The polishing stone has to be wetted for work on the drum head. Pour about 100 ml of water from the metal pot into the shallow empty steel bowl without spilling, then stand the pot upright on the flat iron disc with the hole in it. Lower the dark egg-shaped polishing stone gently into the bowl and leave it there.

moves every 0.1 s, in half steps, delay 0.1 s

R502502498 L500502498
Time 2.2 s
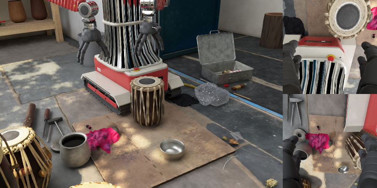C526 R440600565500600500584500555126t518426647i518574647m482574647r482426647e373509592 L510596581500600500416500446126t518574647i518426647m482426647r482574647e534541657

R499504492500502500500 L508500499
R498504480500506500500 L518494502498500498500
R493504457500512500500 L539482505496500497500
R488504433500518500500 L560470511491500493500
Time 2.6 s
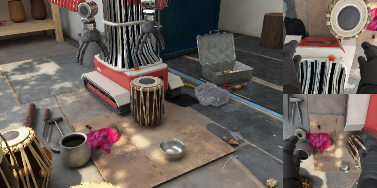C526 R439600561500600500586500551126t518426647i518574647m482574647r482426647e373509591 L514594581501600498416499446126t518574647i518426647m482426647r482574647e536541659

R481506412500524500500 L580460513489500491500
R480506398500528500500 L588456514487500492500e555504554
R479506390500530500500 L594452515487500490500e561502555
R478506386500530500500 L597452517487500490500e559498555
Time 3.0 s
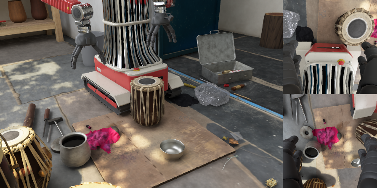C526 R435601541500600500594500534126t518426647i518574647m482574647r482426647e377511584 L532584584507599488416499446126t518574647i518426647m482426647r482574647e547542667

R478508388500530500500 L590454515487500492500e553494554
R478508388500530500500 L592452515487500490500e555492552
R478506386500532500500 L594452515489500489500e555488552
R476506388500530500500 L592454515489500489500e553486552
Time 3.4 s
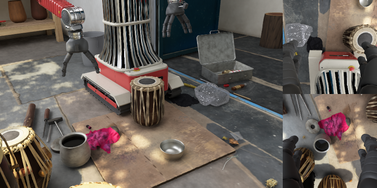C526 R430601517501600500599499512126t518426647i518574647m482574647r482426647e384515574 L552573588513597478416499446126t518574647i518426647m482426647r482574647e559541675

R476506388500530500500 L588456514487500492500e551482554
R479508390500530502500 L582460514489500491500e547482553
R479508392498530502500 L568466510491500493500e538482546
R481510406498526500500 L545478505493500495500
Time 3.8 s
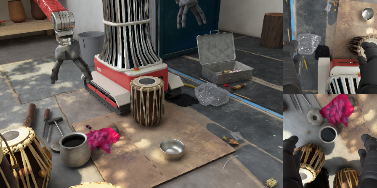C526 R426602497500600501600500493126t518426647i518574647m482574647r482426647e393517565 L568565591519594471416500446126t518574647i518426647m482426647r482574647e568538681

R483508425498520500500 L522490501
R488506449498514500500 L508498501
R495506472
R496506486
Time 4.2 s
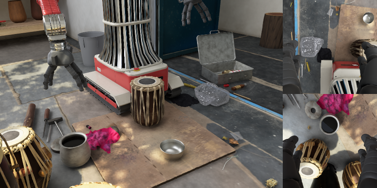C526 R424602484501600500598499480126t518426647i518574647m482574647r482426647e403517555 L572563591520593468416499446126t518574647i518426647m482426647r482574647e571536683

R497506494500502502500
hold
R500506496500500500500
hold
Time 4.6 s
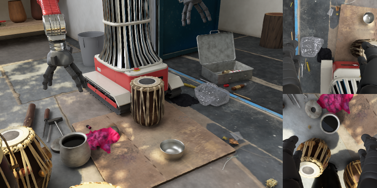C526 R423602484500600500598500479126t518426647i518574647m482574647r482426647e404517555 L572563591520593469416500446126t518574647i518426647m482426647r482574647e571536683

hold
hold
hold
R499510494 L500504496
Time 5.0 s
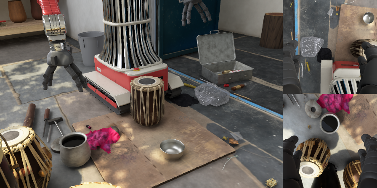C526 R424602484500600500598500479126t518426647i518574647m482574647r482426647e403517555 L572563591520593469416500446126t518574647i518426647m482426647r482574647e571536683

R499510492
L502504496
hold
hold
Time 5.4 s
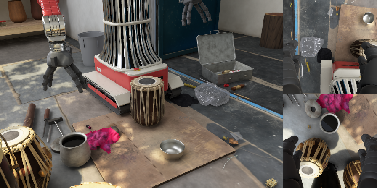C526 R423603483500600500598500479126t518426647i518574647m482574647r482426647e404517554 L572563591520593469416500446126t518574647i518426647m482426647r482574647e571537683

hold
R498510496 L500506498e486504520
R498520498e472510517 L498516498e464520520
R498534498e470522516 L498530500e450536518
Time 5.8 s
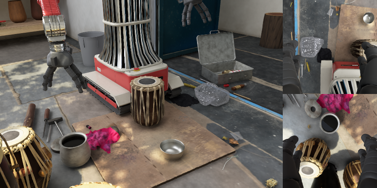C526 R423603483500600500598500479126t518426647i518574647m482574647r482426647e404517554 L572563591520593469416499446126t518574647i518426647m482426647r482574647e570537683

R498546498502500500500e467532514 L498540500e444550517
R498552498e467538512 L500548498502500500500e443554515
R498560498e471540512 L500556498e441550515
R498558498e473538511 L500556500e448546518
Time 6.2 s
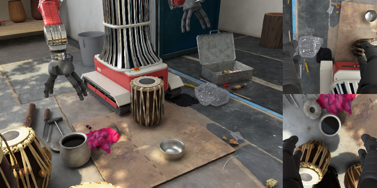C526 R423614484500600501598500479126t518426647i518574647m482574647r482426647e403527554 L572574591519593469416499446126t518574647i518426647m482426647r482574647e557549683

R498552498500500502500e471536512 L500548498e458542517
R498548496e469534512 L502544498e461540515
R498550498e471536512 L500546498e461540515
R500546496e469532512 L500544498e465538514
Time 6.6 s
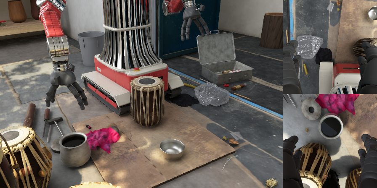C526 R423624484499600501598501480126t518426647i518574647m482574647r482426647e402535553 L572584591519593469416500446126t518574647i518426647m482426647r482574647e550559682

R500546496e469532510 L500544498e465538514
R498548496e471532510 L500546498e463538512
R500546498e471532512 L500542498e465536510
R500546498e471532510 L500542498e465536510
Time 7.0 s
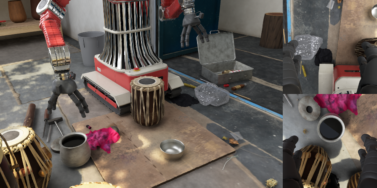C526 R423633484499600501598501480126t518426647i518574647m482574647r482426647e400544553 L572593591519593469416500446126t518574647i518426647m482426647r482574647e544568682

R500548496e473532507 L500544498e461534511
R500546496e473528507 L500542498e461532509
R500546496e473528507 L500544500e459532509
R500546496e473528507 L502544498e457530507
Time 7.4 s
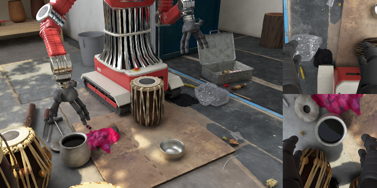C526 R423641484499600501598501479126t518426647i518574647m482574647r482426647e399552552 L572601592519593469416500446126t518574647i518426647m482426647r482574647e537576680

R500546496e472526505 L500544498e450528504
R502540496500500498500e470524506 L502538496e448526500
R501534494e468520506 L502530496e447524496
R501522494e470508506 L502518496498500498500e447514494
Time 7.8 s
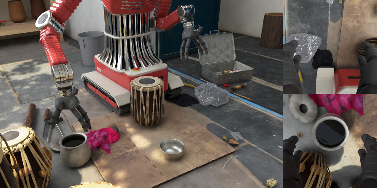C526 R423649484500600501598500479126t518426647i518574647m482574647r482426647e397559551 L572609591519593469416500446126t518574647i518426647m482426647r482574647e528583676

R501510494e474496505 L502508498e452498500
Re479486509 Le468490506
hold
hold
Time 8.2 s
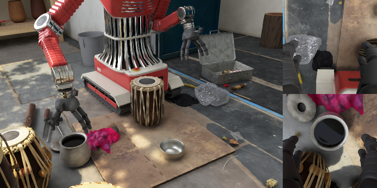C526 R423649483500600500598500480126t518426647i518574647m482574647r482426647e396560550 L573609591520593468416500446126t518574647i518426647m482426647r482574647e523583674

hold
R500516498t500502500i500499500m500499500r500501500
R500526500t500503501i500495502m500495502r500505502
R500542500500502498500t500510503i500485504m500485504r500515504
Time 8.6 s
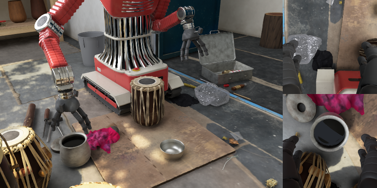C526 R423651483500600501598500480126t518427647i518573647m482573647r482427647e396560550 L572610591520593468416500446126t518574647i518426647m482426647r482574647e523583674

R498554500t500501501i500498501m500498501r500502501
R498556500498500500500t500506501i500491502m500491502r500509502
R498550500t500495498i500507497m500507497r500492497
R500546498i500506497m500506497r500494497
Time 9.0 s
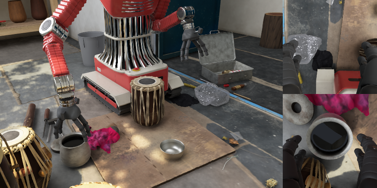C526 R423661483500600500598500479115t518433648i518564649m482564649r482436649e402565550 L572610591520593468416500446126t518574647i518426647m482426647r482574647e523583674

R500544498i500508497
R500536498
R498528498
R498520498
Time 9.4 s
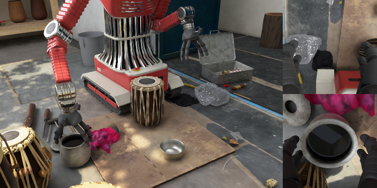C526 R423668484500600500598500479126t518428647i518572647m482571646r482429646e406568549 L572610591520593468416500446126t518574647i518426647m482426647r482574647e523583674

hold
hold
Rt500502500i500498500m500498500r500502500
Rt500505500i500495500m500494500r500506500
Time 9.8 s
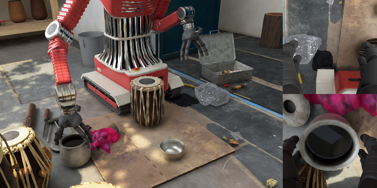C526 R423668484500600499598500479126t518428647i518572647m482572646r482428646e407568549 L572610591520593468416500446126t518574647i518426647m482426647r482574647e523583674

Rt500505500i500495500
Rt500504500i500495500m500495500r500505500
Rt500503500i500495500m500495500r500505500
Ri500495500m500495500r500505500
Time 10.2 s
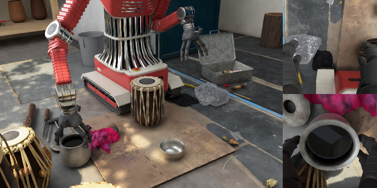C526 R423668484500600499598500479114t518434647i518564647m482564647r482436647e407568549 L572610591520593468416500446126t518574647i518426647m482426647r482574647e523583674

Rt500503500i500496500m500495500r500505500
Rt500503500i500496500m500495500r500505500
Rt500504500i500496500m500495500r500501500
Rt500504500i500496500m500495500r500499500
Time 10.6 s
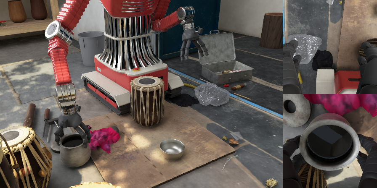C526 R423668484500600499598500479105t518438647i518559647m482559646r482440646e407568549 L572610591520593468416500446126t518574647i518426647m482426647r482574647e523583674

Rt500499500i500495500m500500501
Rt500506501i500490501m500489501r500512501
Rt500524501i500468499m500465499r500536499
Rt500540497i500447491m500445490r500556491
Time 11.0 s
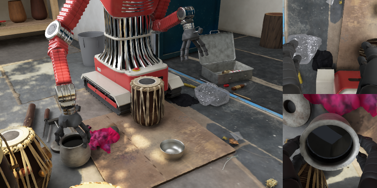C526 R423669484500600499598500479100t519440647i518556647m482557647r482442646e407568549 L572610591520593468416500446126t518574647i518426647m482426647r482574647e523583674

Rt500544496i500440487m500439486r500561487
Rt500541496i500440486m500438485
Ri500439486
Rm500439486
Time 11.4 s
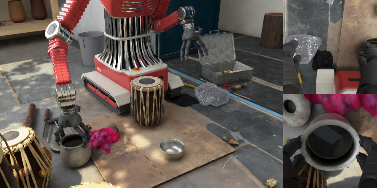C526 R423669484500600499598500479097t519443647i518556646m482557646r482444646e407568549 L572610591520593468416500446126t518574647i518426647m482426647r482574647e523583674

Ri500440487
hold
hold
hold
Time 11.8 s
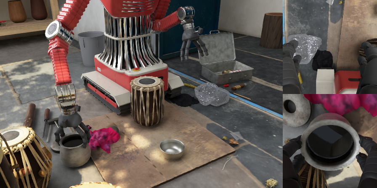C526 R423669484500600499598500479098t519443647i518556646m482557646r482444646e407568549 L572610591520593468416500446126t518574647i518426647m482426647r482574647e523583674

hold
hold
hold
hold
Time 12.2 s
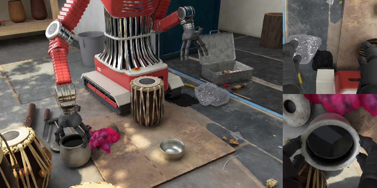C526 R423668484500600499598500479098t519443647i518556646m482557646r482444646e407568549 L573610591520593468416500446126t518574647i518426647m482426647r482574647e523583674

R500504498
R500500498
R500492498
R500484500
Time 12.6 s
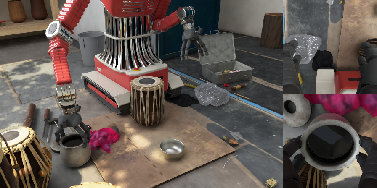C526 R423668484500600499598500479098t519443647i518556646m482557646r482444646e407568549 L572610591520593468416500446126t518574647i518426647m482426647r482574647e522583674

R500468500
R500452502
R504440502
R510442503
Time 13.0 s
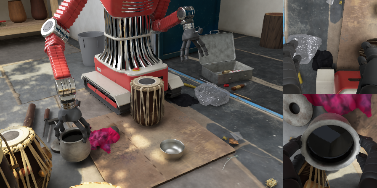C526 R424660485500600499598500479098t519443647i518557646m482557646r482444646e400564551 L572610591520593468416500446126t518574647i518426647m482426647r482574647e523583674

R524444497500502500500
R540454495
R559464489500504500500
R574478481500504500500
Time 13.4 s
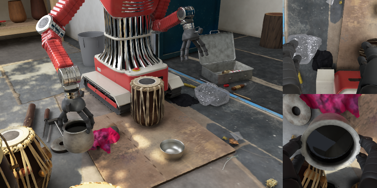C526 R432650484499600499598500478098t519443647i518557646m482557646r482444646e398562550 L572610591520593468416500446126t518574647i518426647m482426647r482574647e523583674

R592486475500506498500
R598490474500506498500 L500502498
R604492473498506500500
R604492473496504500500
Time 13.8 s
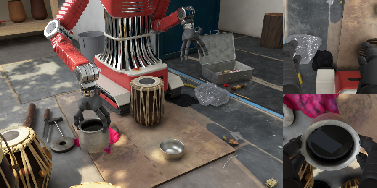C526 R452648480499600499597500474098t519443647i518557646m482557646r482444646e411567544 L572610591520593468416500446126t518574647i518426647m482426647r482574647e523583674

R608492475494504501500
R604496475494506501500
R608498475494506501500
R608498475494504501500t499540496i501439487m501439486r501558488
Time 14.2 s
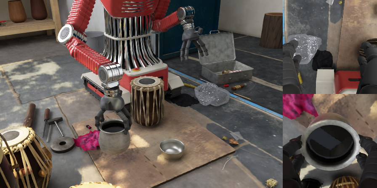C526 R474647474498600495596500470098t519443647i518557646m482557646r482444646e428571539 L572610591520593468416500446126t518574647i518426647m482426647r482574647e523583674

R610498477492504501500i501439487m501439486r501558488
R610500477490504501500i501439487m501439486r501558488
R608502477490506501500i501439487m501439486r501558488
R606502479490504501500i501439487m501439486r501558488
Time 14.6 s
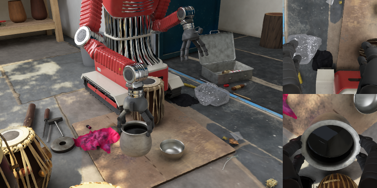C526 R497647470496599489594500467098t519443647i518557646m482557646r482444646e448572535 L572610591520593468416500446126t518574647i518426647m482426647r482574647e523583674

R600502480490504503500i501439487m501439486r501558488
R594502479490504501500i501439487m501439486r501558488
R576502483492502501500i501439487m501439486r501558488
R565502484494502501500i501439487m501439486r501558488
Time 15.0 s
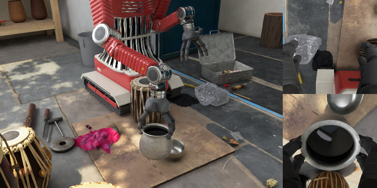C526 R516648467494598483594499465098t519443647i518557646m482557646r482445646e467568532 L572610591520593468416500446126t518574647i518426647m482426647r482574647e522583674

R549502486496502500500i501439487m501439486r501558488
R535502488496502500500i501439487m501439486r501558488
R519502490i502439487m501439486r502558488
R513502492i502439487m502439486r502558488
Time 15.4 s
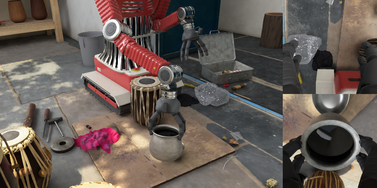C526 R523648465493598481593499464098t519443647i518557646m482557646r482445646e476564531 L572610591520593468416500446126t518574647i518426647m482426647r482574647e522583674

Ri502439487m502439486r502558488
Ri502439487m502439486r502558488
Ri502439487m502439486r502558488
Ri502439487m502439486r502558488
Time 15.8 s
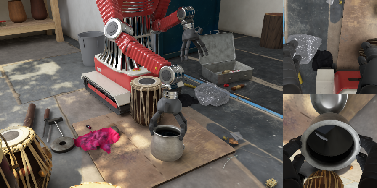C526 R523648465494598481593499464098t519443647i518557646m482557646r482445646e476564531 L572610591520593468416500446126t518574647i518426647m482426647r482574647e522583674

Ri502439487m502439486r502558488
R505502495498500500500i502439487m502439486r502558488
R506502501496500500500i502439487m502439486r502558488
R507502507494500503500i502439487m502439486r502558488
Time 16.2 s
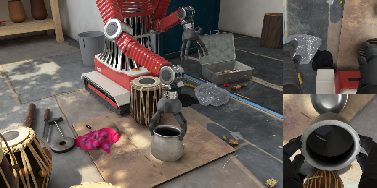C526 R523648465493598480593499464098t519443647i518557646m482557646r482445646e476564531 L572610591520593468416500446126t518574647i518426647m482426647r482574647e522583674

R507502511494500503500i502439487m502439486r502558488
R510502513492500503500i502439487m502439486r502558488
R512502517488500503500i502439487m502439486r502558488
R513504523485500506500i502439487m502439486r502558488
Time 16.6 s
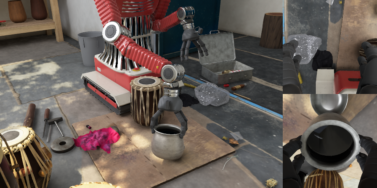C526 R524648469491597475593499464098t519443647i518557646m482557646r482445646e474567534 L572610591520593468416500446126t518574647i518426647m482426647r482574647e522583674

R513504527483500506500i502439487m502439486r502558488
R515504526479500507500i502439487m502439486r502558488
R513504525475500509500i502439487m502439486r502558488
R513504523473500509500i502439487m502439486r502558488
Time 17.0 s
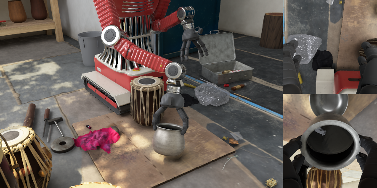C526 R527649475486591460593499464098t519443647i518557646m482557646r482445646e471573541 L572610591520593468416500446126t518574647i518426647m482426647r482574647e522583674

R511504521473500509500i502439487m502439486r502558488
R510502515473500511500i502439487m502439486r502558488
R507504511471500512500i502439487m502439486r502558488
R507504507471500512500i502439487m502439486r502558488
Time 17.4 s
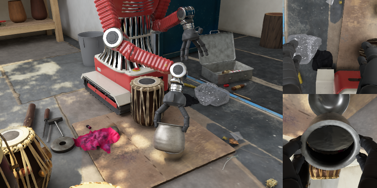C526 R528649478480580444593499464098t519443646i518557646m482557646r482445646e473576545 L572610591520593468416500446126t518574647i518426647m482426647r482574647e522583674

R507506507473500509500i502439487m502439486r502558488
R504504500479500507500i502439487m502439486r502558488
R504506498487500506500i502439487m502439486r502558488
R501504494493500505500i502439487m502439486r502558488
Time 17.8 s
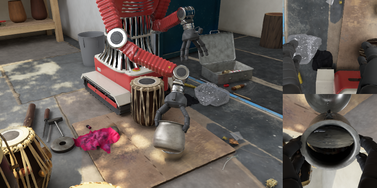C526 R528650479476570433593498464098t519443646i518557646m482557646r482445646e475576548 L572610591520593468416500446126t518574647i518426647m482426647r482574647e522583674

R501504494494500503500i502439487m502439486r502558488
R501504494494500503500i502439487m502439486r502558488
R503504496494500503500t499540496i502439487m502439486r502558488
R504502498494500503500i502439487m502439486r502558488
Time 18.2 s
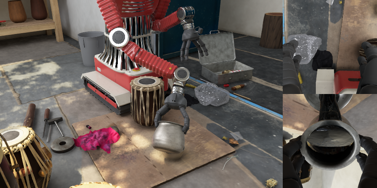C526 R528651478474568431593499464098t519443646i518557646m482557646r482445646e477576548 L572610591520593468416500446126t518574647i518426647m482426647r482574647e522583674

R504502500494500501500i502439486m502439486r502558487
R504502500494500501500i502439487m502439486r502558488
R504502500494500503500i502439487m502439486r502558488
R504500500i502439487m502439486r502558488
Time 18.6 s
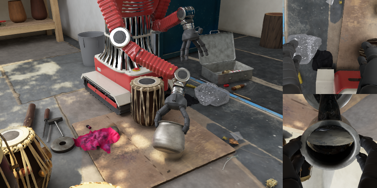C526 R528651478474565429593498464098t519443646i518557646m482557646r482445646e479576549 L572610591520593468416500446126t518574647i518426647m482426647r482574647e522583674

R504498500500500500500i502439487m502439486r502558488
R504496503511500495500i502439487m502439486r502558488
R504496503523500491500i502439487m502439486r503558488
R502494500529498488500i503439486m502440486r503558487
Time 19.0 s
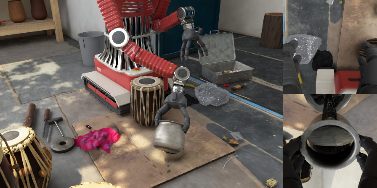C526 R529650479476572435593498464098t519443646i518557646m482557646r482445646e476576548 L572610591520593468416500446126t518574647i518426647m482426647r482574647e522583674

R499494494533500488500i503439486m503440486r503558487
R498494486535500488500i503439486m503440486r503558487
R497496478535500488500i503439486m503440486r503558487
R493500473533500488500i503439486m503440486r503558487
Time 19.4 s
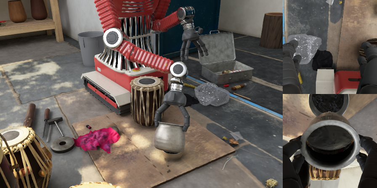C526 R528649478484588455593499464098t519443646i518557646m482557646r482445646e472575543 L572610591520593468416500446126t518574647i518426647m482426647r482574647e522583674

R492500469533500488500i503439486m503440486r503558487
R492502469529500488500i503439486m503440486r503558487
R494502466527500489500i503439486m503440486r503558487
R497504472525500489500i503439486m503440486r503558487
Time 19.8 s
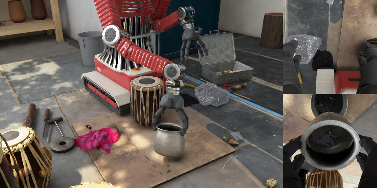C526 R526650473492597476593499464098t519443646i518557646m482557646r482445646e473570537 L572610591520593468416500446126t518574647i518426647m482426647r482574647e522583674

R499504474521500491500i503439486m503440486r503558487
R500506480515500494500i503439486m503440486r503558487
R502506482511500495500i503439486m503440486r503558487
R502504486508500497500i503439486m503440486r503558487
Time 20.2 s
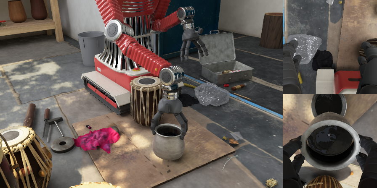C526 R525651470497599488593498464098t519443646i518557646m482557646r482445646e478564532 L572610591520593468416500446126t518574647i518426647m482426647r482574647e522583674

R503504488506500497500i503439486m503440486r503558487
Ri503439486m503440486r503558487
Ri503439486m503440486r503558487
Ri503439486m503440486r503558487
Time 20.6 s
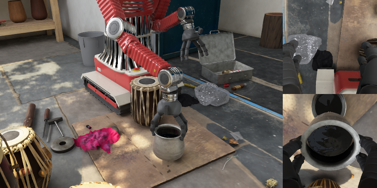C526 R525651469498600490593498464098t519443646i518557646m482557646r482445646e479562531 L572610591520593468416500446126t518574647i518426647m482426647r482574647e522583674

Ri503439486m503440486r503558487
Ri503439486m503440486r503558487
Ri503439486m503440486r503558487
R505502493i503439486m503440486r503558487
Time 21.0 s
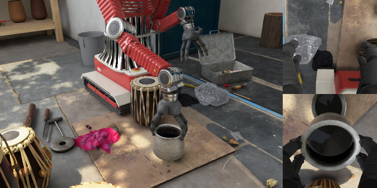C526 R525651469498600490593498464098t519443646i518557646m482557646r482445646e479562531 L572610591520593468416500446126t518574647i518426647m482426647r482574647e522583674

Ri503439486m503440486r503558487
R505502493502500500500i503439486m503440486r503558487
Ri503439486m503440486r503558487
Ri503439486m503440486r503558487
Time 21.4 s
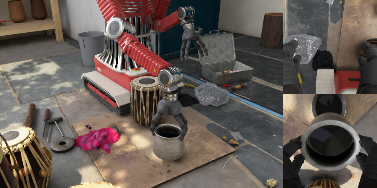C526 R525651469498600491593498464098t519443646i518557646m482557646r482445646e479562531 L572610591520593468416500446126t518574647i518426647m482426647r482574647e522583674

Ri503439486m503440486r503558487
Ri503439486m503440486r503558487
R503502492i503439486m503440486r503558487
R497500494i503439486m503440486r503558487
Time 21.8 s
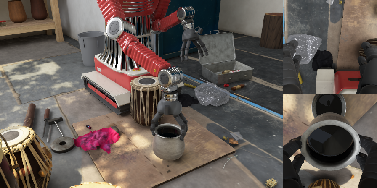C526 R525651469498600491593498464098t519443646i518557646m482557646r482445646e479562531 L572610591520593468416500446126t518574647i518426647m482426647r482574647e522583674

R488500497500502500500i503439486m503440486r503558487
R472498505i503439486m503440486r503558487
R455496511502502500500i503439486m503440486r503558487
R438494518502502500500i503439486m503440486r503558487
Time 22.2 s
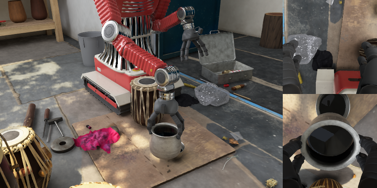C526 R520650471498600491593498463098t519443646i518557646m482557646r482445646e474566532 L572610591520593468416500446126t518574647i518426647m482426647r482574647e522583674

R422492521502502500500i503439486m503440486r503558487
R412490525502504500500i503439486m503440486r503558487e375532529
R403490528i503439486m503440486r503558487
R397490531502504498500i503439486m503440486r503558487
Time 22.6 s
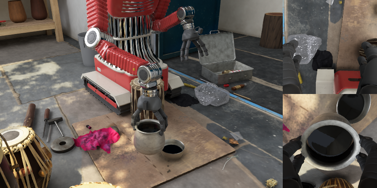C526 R500648477498600492592499461098t519443646i518557646m482557646r482445646e447575539 L572610591520593468416500446126t518574647i518426647m482426647r482574647e523583674

R393492533502504498500i503439486m503440486r503558487
R393492531502504500500i503439486m503440486r503558487
R391492531502504500500i503439486m503440486r503558487
R391494533502504500500i503439486m503440486r503558487
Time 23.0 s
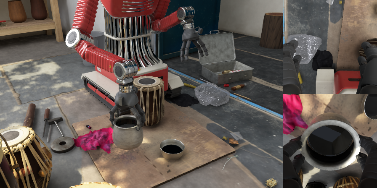C526 R477647485499600493591498458098t519443646i518557646m482557646r482445646e425575547 L572610591520593468416500446126t518574647i518426647m482426647r482574647e523583674

R389496533502504500500i503439486m503440486r503558487
R389498533502504500500i503439486m503440486r503558487
R387498532502504500500i503439486m503440486r503558487
R391500531502504500500i503439486m503440486r503558487
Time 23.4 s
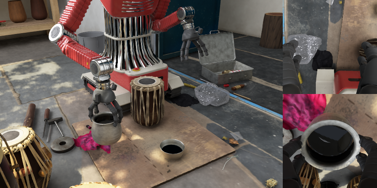C526 R454646493500600494589498455098t519443646i518557646m482557646r482445646e404570556 L572610591520593468416500446126t518574647i518426647m482426647r482574647e523583674

R389504533502504500500i503439486m503440486r503558487
R391506533502504500500i503439486m503440486r503558487
R389508533502504500500i503439486m503440486r503558487
R389510531502504500500i503439486m503440486r503558487
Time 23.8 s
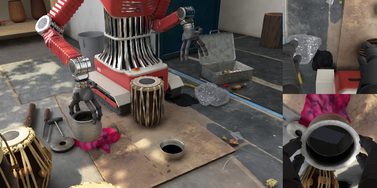C526 R434647499500600495588498453098t519443646i518557646m482557646r482445646e392563562 L572610591520593468416500446126t518574647i518426647m482426647r482574647e523583674

R391512533502504500500i503439486m503440486r503558487
R401510530502504502500i503439486m503440486r503558487
R407510527502504502500t499540496i503439486m503440486r503557487e459462545
R424518521i503439486m503440486r503558487e473476540
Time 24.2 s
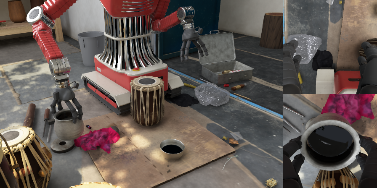C526 R412649506500600497587498451098t519443646i518557646m482557646r482445646e381554570 L572610591520593468416500446126t518574647i518426647m482426647r482574647e523583674

R440530519502502500500i503439486m503440486r503558487e484486532
R461538513i503439486m503440486r503557487e494498521
R484540504i503439486m503440486r503558487e503510512
R496540500i503439486m503440486r503557487e507514509
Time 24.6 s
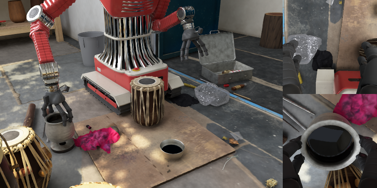C526 R401656510501600498586498450098t519443646i518557646m482557646r482445646e380553574 L572610591520593468416500446126t518574647i518426647m482426647r482574647e523583674

R500534498i503439486m503440486r503557487e507512507
R498526500i503439487m503440487r503557488e501504508
R498518498i503439487m503440487r503557488e497500508
R500512500i503439486m503440486r503557487e495498511
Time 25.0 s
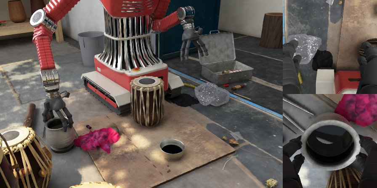C526 R400663510501600498586498450098t519443646i518557646m482557646r482445646e384558574 L572610591520593468416500446126t518574647i518426647m482426647r482574647e523583674

Ri503439486m503440486r503557487e491494511
R500502500i503439486m503440486r504557487
Ri503439487m503440487r504557488
Ri503439487m503440487r504557488
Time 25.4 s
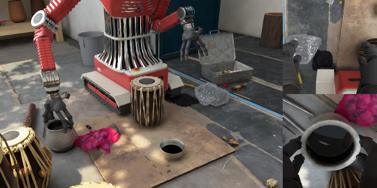C526 R401664510500600497586498450098t519443646i518557646m482557646r482445646e384558574 L572610591520593468416500446126t518574647i518426647m482426647r482574647e523583674

Ri503439487m503440487r504557488
Ri503439486m503440486r504557487
R500506498t499521501i502467499m502468499r502531499
Rt501500500i500500501m500500501r500500501
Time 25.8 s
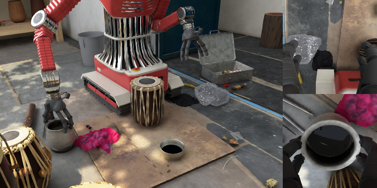C526 R401664510500600497586498450098t518443646i518557646m482557646r482444646e384558574 L572610591520593468416500446126t518574647i518426647m482426647r482574647e523583674

Rt500499500
Ri500500501m500500501r500499500
Ri500499500m500499500
Rt500500501i500499500m500499500
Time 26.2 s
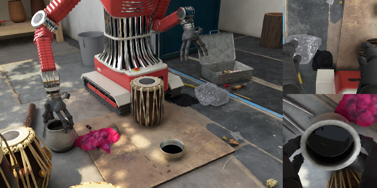C526 R401664510500600498586499450104t519440646i518560647m482561647r482442647e384559573 L572610591520593468416500446126t518574647i518426647m482426647r482574647e523583674

Rt500496500i500503500m500503500r500496500
Rt500492500i500507500m500507500r500490500
Rt500490500i500512500m500512500r500487500
Rt500491500r500490500
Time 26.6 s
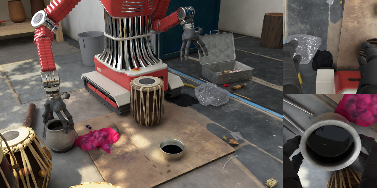C526 R400664510500600497586498450119t519432646i518567647m482568647r482433646e384559574 L572610591520593468416500446126t518574647i518426647m482426647r482574647e523583674

Ri500505500m500504500
Rt500499500
hold
hold
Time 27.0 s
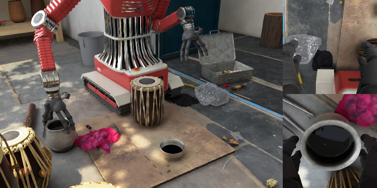C526 R400664510500600497586498450126t519428646i518573646m482572647r482428646e384559574 L572610591520593468416500446126t518574647i518426647m482426647r482574647e523583674

hold
hold
hold
hold
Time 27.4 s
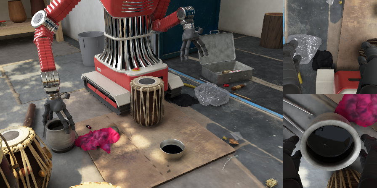C526 R401664510500600497586498450126t519428646i518573647m482572647r482428646e384559574 L572610591520593468416500446126t518574647i518426647m482426647r482574647e523583674

R500498500
R500486500
R500470500
R500454500
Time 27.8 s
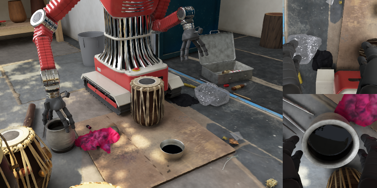C526 R401661510500600497586498450126t519428646i518573647m482572647r482428646e382556574 L572610591520593468416500446126t518574647i518426647m482426647r482574647e523583674

R504448502500498500500
R512450503500494500500
R523466507502486500500t500504500i500496500m500496500r500504500
R533484508502478500500t500508500i500493500m500493500r500507500
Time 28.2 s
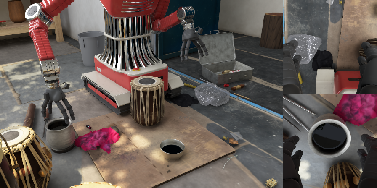C526 R403650511500600497589498454126t519429646i518572647m482571647r482429647e377549575 L572610591520593468416500446126t518574647i518426647m482426647r482574647e523583674

R546500515502468500500t500510500i500490500m500491500r500510500
R560504517500460500500t500510500i500490500m500490500r500510500
R573504521500452500500t500508500i500490500m500490500r500511500
R579506523502448500500t500505500i500489500m500489500r500511500
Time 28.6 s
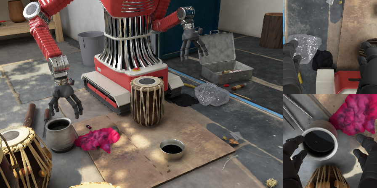C526 R415649515501600497598499480101t519442647i518559647m482559647r482441647e377549572 L572610591520593468416500446126t518574647i518426647m482426647r482574647e523583674

R580508525502448500500t500505500i500495500m500496500r500505500
R580512525502448500500t500505500i500495500m500496500r500505500
R580518525502448500500t500499500i500493500m500493500r500507500
R577524523502448500500t500512501i500473498m500473498r500527498
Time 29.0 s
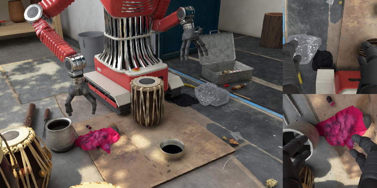C526 R432651520501600499598500519088t519447647i518551647m482552647r482449647e381552567 L572610591520593468416500446126t518574647i518426647m482426647r482574647e523583674

R578530525500448500500t500499500i500499500m500499500r500500499
R577536523500448500500t500501500i500506500r500493500
R577538523502448500500t500497499
R575538521502450500500
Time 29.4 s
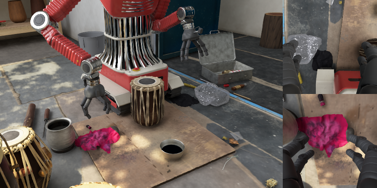C526 R448657525501600499584500554083t519449647i518548647m482549647r482451647e389560564 L572610591520593468416500446126t518574647i518426647m482426647r482574647e523583674

R567534520500456500500
R554530518500464502500
R540522511500474500500
R525514507500484500500e505506507
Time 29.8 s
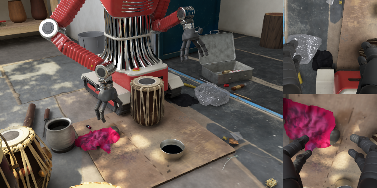C526 R460663529500600500566500575085t519449646i518550647m482550647r482450647e397567562 L572610591520593468416500446126t518574647i518426647m482426647r482574647e523583674

R512508503500492500500
hold
R500504498
hold
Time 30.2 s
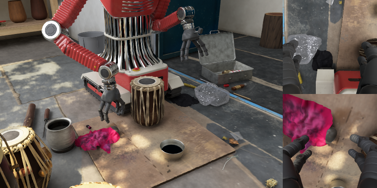C526 R462663530500600500563500577085t519449646i518550647m482550647r482450647e399568562 L572610591520593468416500446126t518574647i518426647m482426647r482574647e523583674

hold
hold
R502508500502504500500i500501500m500501500
R504512500502508500500t500496500i500505500m500504500r500496500
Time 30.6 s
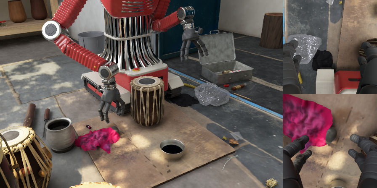C526 R462664530500600500564500577085t519449646i518550647m482550647r482450647e399568562 L572610591520593468416500446126t518574647i518426647m482426647r482574647e523583674

R508520499502516498500t500495500m500505500r500495500
R512528501502524498500i500504500
R514536502502532498500
R516540502502536496500
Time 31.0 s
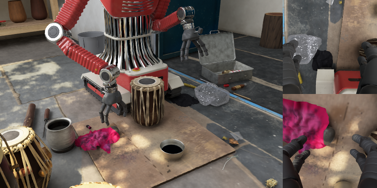C526 R464669530502600501576498565094t519445646i518555647m482555647r482445647e403572565 L572610591520593468416500446126t518574647i518426647m482426647r482574647e523583674

R516540502502536496500
R516538502502534498500
R512534501502526498500
R510532501502520498500
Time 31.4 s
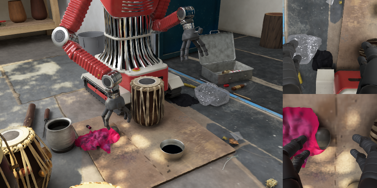C526 R468676531504600502589495545094t519445646i518555647m482555647r482445647e408577569 L572610591520593468416500446126t518574647i518426647m482426647r482574647e523583674

R504534498500512498500
R502538498500506500500
R500540498
R498538498
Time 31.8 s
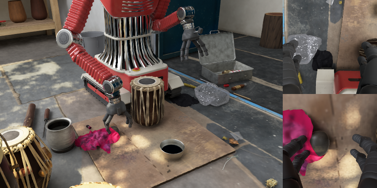C526 R468682531505600502592494540095t519444646i518555647m482555647r482445647e412579570 L572610591520593468416500446126t518574647i518426647m482426647r482574647e523583674

R494530499
R491524495
R485514492
R476512489
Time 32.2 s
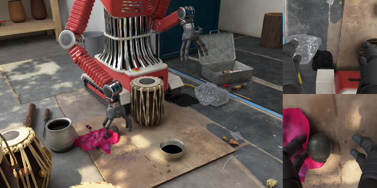C526 R467686530505600501592495540094t519444646i518555647m482555647r482447646e414580570 L572610591520593468416499446126t518574647i518426647m482426647r482574647e523583674

R470512487r500497500
R470510487r500495500
R471510489r500493501
R473510489
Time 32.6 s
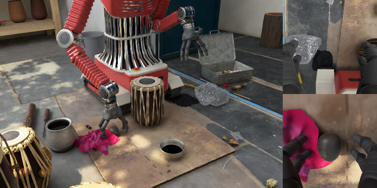C526 R461686527504600501591496540094t519445646i518555647m482555647r482447646e412579568 L572610591520593468416500446126t518574647i518426647m482426647r482574647e523583674

R475504493r500493500
R481496496
R488482497
R498474496t500503500i500499500m500499500r500500499
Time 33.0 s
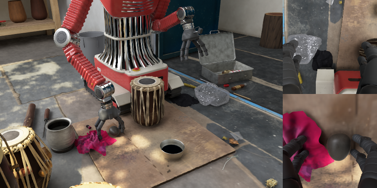C526 R458684526505600501591495540094t519445646i518555647m482555647r482441647e408577568 L572610591520593468416500446126t518574647i518426647m482426647r482574647e523583674

R512480503500500502500t500506500i500495500m500495500r500506500
R523494509499500506500t500509500i500492500m500492500r500510500
R525502511497500506500t500510500i500490500m500490500r500512500
R523502509498500504500i500490500m500490500r500512500
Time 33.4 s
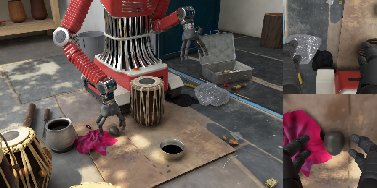C526 R461681527502600500592499540078t519454646i518548647m482548647r482450646e409577569 L572610591520593468416500446126t518574647i518426647m482426647r482574647e523583674

Rt500504500i500495500m500495500r500506500
R504504500500500502500t500503500i500496500m500496500r500505500
Rt500508500i500479497m500479497r500521498
Rt499500500i500499500m500499500r500501500
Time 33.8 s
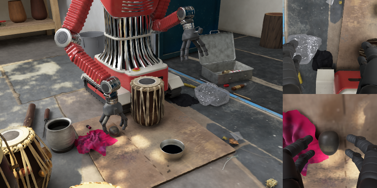C526 R463681528500600500592500540062t519460647i518538646m482538646r482461646e410578569 L572610591520593468416500446126t518574647i518426647m482426647r482574647e523583674

Rt500499500i500503500m500503500r500498500
hold
R498504500
R498506502
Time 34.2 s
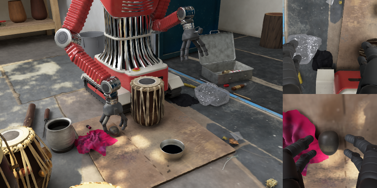C526 R463681528500600500592500540065t519459647i518540646m482540646r482460646e410578569 L572610591520593468416500446126t518574647i518426647m482426647r482574647e523583674

hold
hold
hold
R500508498500502500500i500499500m500499500r500501500
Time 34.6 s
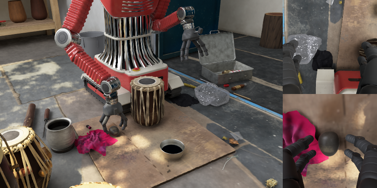C526 R463681528500600500592500540066t519459647i518541646m482541646r482460646e410578569 L572610591520593468416500446126t518574647i518426647m482426647r482574647e523583674

R500514498t500505500i500493500m500493500r500507500
R498516496500502500500t500501500i500499500m500499500r500502500
R498516498t500503500i500496500m500496500r500504500
Rt500501500i500501500m500501500r500499500
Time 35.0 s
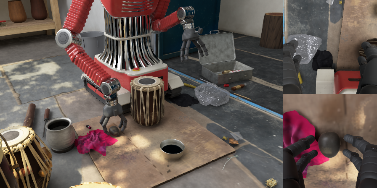C526 R462684528500600500592500539060t519461647i518537646m482538646r482463646e412579569 L572610591520593468416500446126t518574647i518426647m482426647r482574647e523583674

Rt500501500
hold
Rt500503500i500496500m500496500r500504500
Rt500505500i500495500m500495500
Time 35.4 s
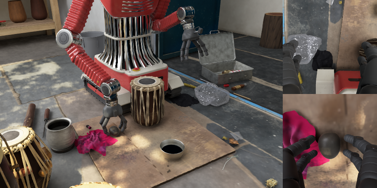C526 R462684528500600500592500539058t519463647i518537646m482537647r482463646e412579569 L572610591520593468416500446126t518574647i518426647m482426647r482574647e523583674

Rt500505500i500495500m500495500r500505500
Rt500505500i500495500m500495500r500505500
Rt500505500i500495500m500495500r500504500
Rt500505500i500495500m500495500r500504500
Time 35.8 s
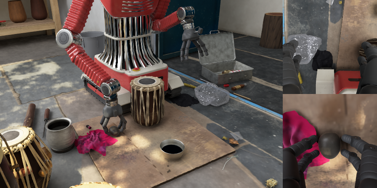C526 R462684528500600500592500539046t519469647i518531647m482531647r482469646e412579569 L572610591520593468416500446126t518574647i518426647m482426647r482574647e523583674

Rt500505500i500495500m500495500r500504500
Rt500505500i500495500m500495500r500504500
Rt500499500i500500499m500495500r500504500
Rt500499500i500501500m500500499r500501501
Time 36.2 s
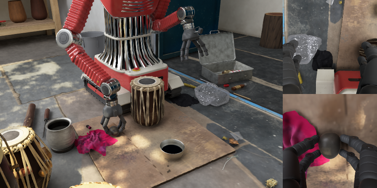C526 R462684528500600500592500539041t519472647i518529647m482527647r482473646e412579569 L572610591520593468416499446126t518574647i518426647m482426647r482574647e523583674

Rt500507498i500491498m500492498r500507499
Rt500512497i500485496m500486496r500513496
Rt500512497i500484496m500484496r500514496
hold
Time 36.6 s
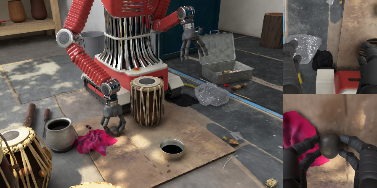C526 R462684528500600500592500539038t519473647i518527646m482526646r482474646e412579569 L572610591520593468416500446126t518574647i518426647m482426647r482574647e523583674

hold
hold
hold
hold
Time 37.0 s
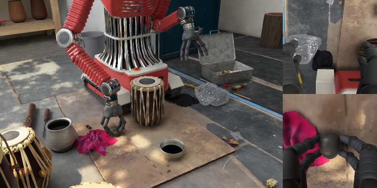C526 R462684528500600500592500539038t519473647i518527646m482526646r482474646e412579569 L572610591520593468416500446126t518574647i518426647m482426647r482574647e522583674

R500494498
R500480498e473490513
R502458498
R507446495500500500500
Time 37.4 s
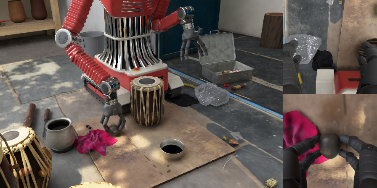C526 R463679528500600500592500539038t519473647i518527646m482526646r482474646e409578570 L572610591520593468416500446126t518574647i518426647m482426647r482574647e523583674

R517440488498498498500
R532442480494498497500t500512496i500483495m500484495r500515495
R554452465489496493500t500513496i500481494m500482494r500517494
R571462453487494492500t500515496i500479494m500480494r500519494
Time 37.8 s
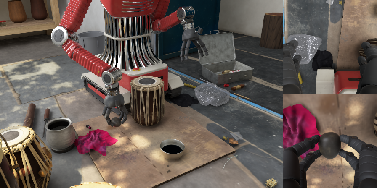C526 R469667524503600495591499541038t519474646i518527646m482526646r482474646e407576568 L572610591520593468416500446126t518574647i518426647m482426647r482574647e523583674

R582468448487492492500m500480493
R588470443485492490500
R586478443485492490500i500479493
R590486443483492490500
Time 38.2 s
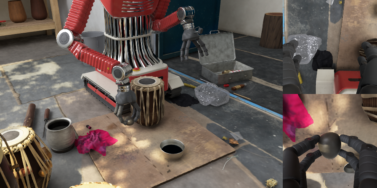C526 R487660512510598485589498546037t519474647i518527646m482525646r482474646e417579562 L572610591520593468416500446126t518574647i518426647m482426647r482574647e523583674

R590494443483492490500
R592498443482492488500
R590504441482490488500
R590510443483490490500
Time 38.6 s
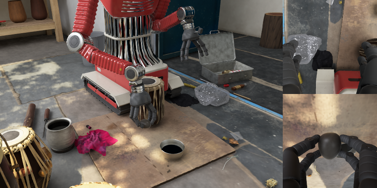C526 R506659500519595473586498552037t520474647i518527646m482525646r482474646e431582557 L572610591520593468416500446126t518574647i518426647m482426647r482574647e523583674

R590514443483492490500
R586514445483492490500
R577516450485492490500
R565516456487494492500
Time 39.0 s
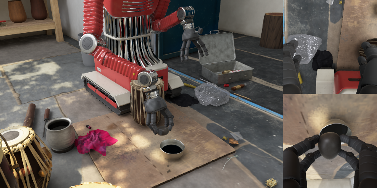C526 R524662488527589464582498557037t520474647i518527646m482525646r482474646e447582552 L572610591520593468416500446126t518574647i518426647m482426647r482574647e523583674

R547514468491496495500
R530510480496498497500
hold
Rt499514495i501479493m501482494r501519494
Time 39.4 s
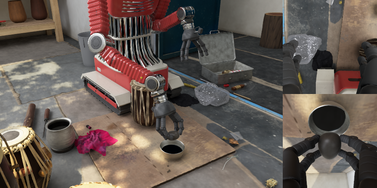C526 R532663484530587460581499559037t520474647i518527646m482525646r482474646e454581550 L572610591520593468416500446126t518574647i518426647m482426647r482574647e522583674

R500504498
R502504498
R502506498
R503510496
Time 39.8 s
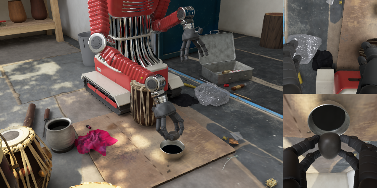C526 R532663484530587460581499559037t519474646i518527646m482525646r482475646e454581550 L572610591520593468416500446126t518574647i518426647m482426647r482574647e522583674

R503520494502500502500
R505532491505498505500i501479493m501482494r501518494
R507542489507498507500i501479493m501482495r501518494
R509546489509498505500
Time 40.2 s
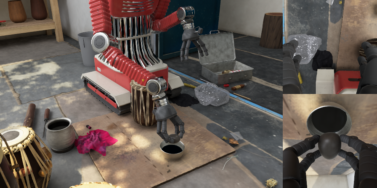C526 R532669482528589463580500559037t519474646i518527646m482525646r482474646e461580548 L572610591520593468416500446126t518574647i518426647m482426647r482574647e522583674

R509542489507498505500i501479493m501482495r501518495
R505534489i501479493m501482495r501518495
R505528491502500502500i501479493m501482494r501518494
R505526493i501479493m501482494r501519494
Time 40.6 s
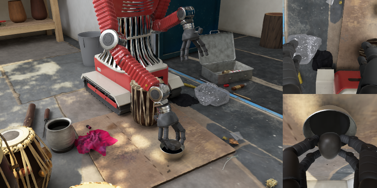C526 R533675481526590466580500560037t519474646i518527646m482525646r482474646e470576545 L572610591520593468416500446126t518574647i518426647m482426647r482574647e522583674

R505524493i501479493m501482494r501519494
R505522493i501479493m501482494r501519494
R505522493i501479493m502482494r502518494
R507522491i502479493m502482494r502518494
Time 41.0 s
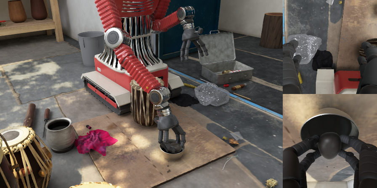C526 R533678481526590466580500560037t519474646i518527646m482525646r482474646e475574545 L572610591520593468416500446126t518574647i518426647m482426647r482574647e522583674

R507520491t498514496i502479493m502482494r502519494
Ri502479493m502482495r502518495
Ri502479493m502482495r502518495
Ri502479493m502482495r502518495
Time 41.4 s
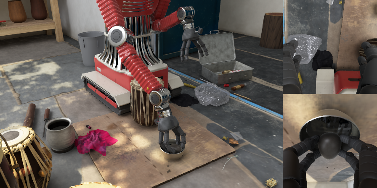C526 R533679481526590466580500560037t519474646i518527646m482525646r482475646e478573544 L572610591520593468416500446126t518574647i518426647m482426647r482574647e522583674

Ri502479493m502481494r502518495
R505514491t499511497i501484495m501486496r501514496
Rt500504499i500494499m500495499r500505499
Rt500499500i500501500m500501500r500499500
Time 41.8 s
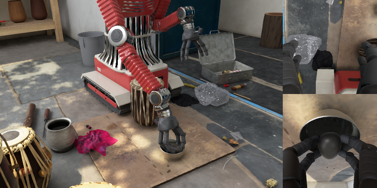C526 R533679481526590466580500560038t519473647i518527646m482525646r482474646e478573544 L572610591520593468416499446126t518574647i518426647m482426647r482574647e522583674

hold
Rt500499500i500501500r500499500
Rm500501500r500499500
Rt500498500i500502500m500502500r500497500
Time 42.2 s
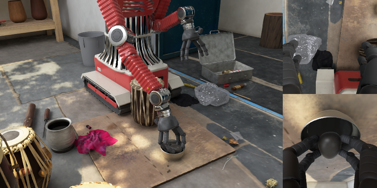C526 R533679481526590466580500560042t519471647i518529647m482527647r482473646e478573544 L572610591520593468416499446126t518574647i518426647m482426647r482574647e522583674

hold
Ri500502499
Ri500501500
R505514491
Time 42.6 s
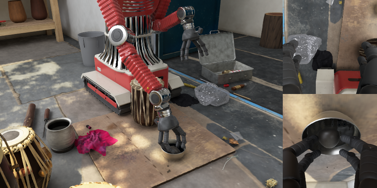C526 R533678481526590466580500560045t519469647i518530646m482529647r482471646e478573544 L572610591520593468416500446126t518574647i518426647m482426647r482574647e522583674

R503516492t500501500i500501500 L500502498
hold
hold
hold
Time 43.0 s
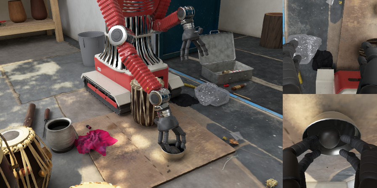C526 R533678481526590466580500560045t519470647i518531646m482529647r482471646e478573544 L572610591520593468416500446126t518574647i518426647m482426647r482574647e522583674

hold
R505514491i500499500r500501500
R505504493 L508502499
R503490496r500501500 L516502500
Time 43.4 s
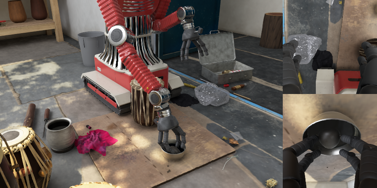C526 R533678481526590466580500560044t519470647i518530646m482529647r482471646e476574544 L573610591520593469416500446126t518574647i518426647m482426647r482574647e523583674

R500472498r500499500 L529500503
R500458502t500499500i500501500m500502500r500498500 L539500505
R497452506t500495500i500505500m500506500r500494500 L543500503
R493440509t500492500i500508500m500509500r500491500 L541498505
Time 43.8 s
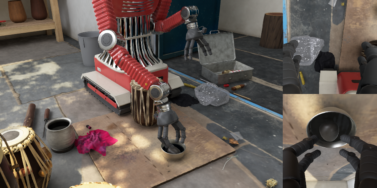C526 R532671482525590466580500560045t519470647i518530646m482530647r482470646e467577546 L579609592520593468416499446126t518574647i518426647m482426647r482574647e526585672

R490424513t500490500i500511500m500511500r500489500 L541498503
R488410518t500491500i500509500m500509500r500490500 L539500503
R488406518m500506500 L532500502
R490420515 L522500501
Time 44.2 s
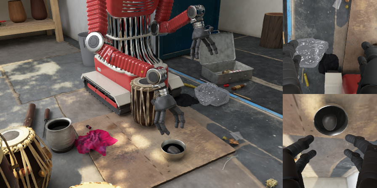C526 R530653485526590466580500560067t519458647i518541646m482541647r482459646e451580547 L587609593520593468416499446126t518574647i518426647m482426647r482574647e532587670

R493444511
R497468506 L504502498
R500486502
hold
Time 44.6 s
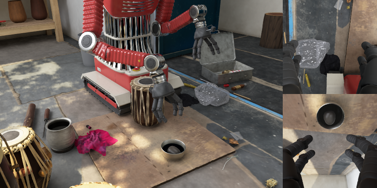C526 R528641488526590466580500560069t519457647i518542646m482543647r482457646e444580547 L589608593520593468416500446126t518574647i518426647m482426647r482574647e534587669

R502504498
hold
hold
hold
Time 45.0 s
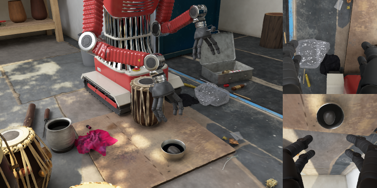C526 R528641488526590466580500560069t519457647i518542646m482543647r482457646e444580547 L589608593520593468416500446126t518574647i518426647m482426647r482574647e534587669

R502504496
R503504496 L500502500
hold
hold
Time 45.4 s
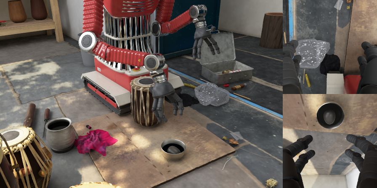C526 R528641487526590466580500560069t519457647i518542646m482543647r482457646e444579547 L589608593520593468416500446126t518574647i518426647m482426647r482574647e534587670

L500502498
hold
hold
hold
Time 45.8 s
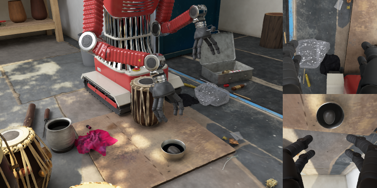C526 R528641487526590466580500560069t519457647i518542646m482543647r482457646e444579547 L589608593520593468416500446126t518574647i518426647m482426647r482574647e534587670

hold
hold
hold
hold
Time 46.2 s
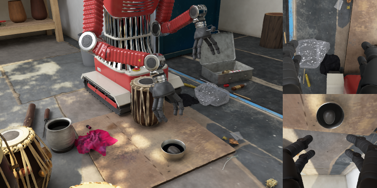C526 R528641487526590466580500560069t519457647i518542646m482543647r482457646e444579547 L589608593520593468416500446126t518574647i518426647m482426647r482574647e534587670

hold
hold
hold
hold
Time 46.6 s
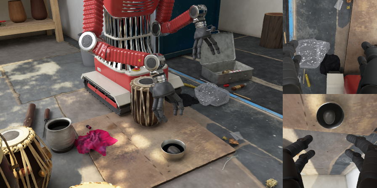C526 R528641487526590466580500560069t519457647i518542646m482543647r482457646e444579547 L589608593520593468416500446126t518574647i518426647m482426647r482574647e534587670

hold
hold
hold
hold
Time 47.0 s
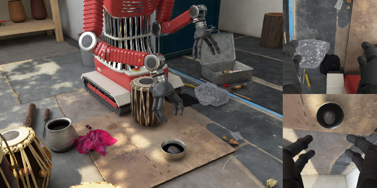C526 R528641487526590466580500560069t519457647i518542646m482543647r482457646e444579547 L589608593520593468416500446126t518574647i518426647m482426647r482574647e534587670

done
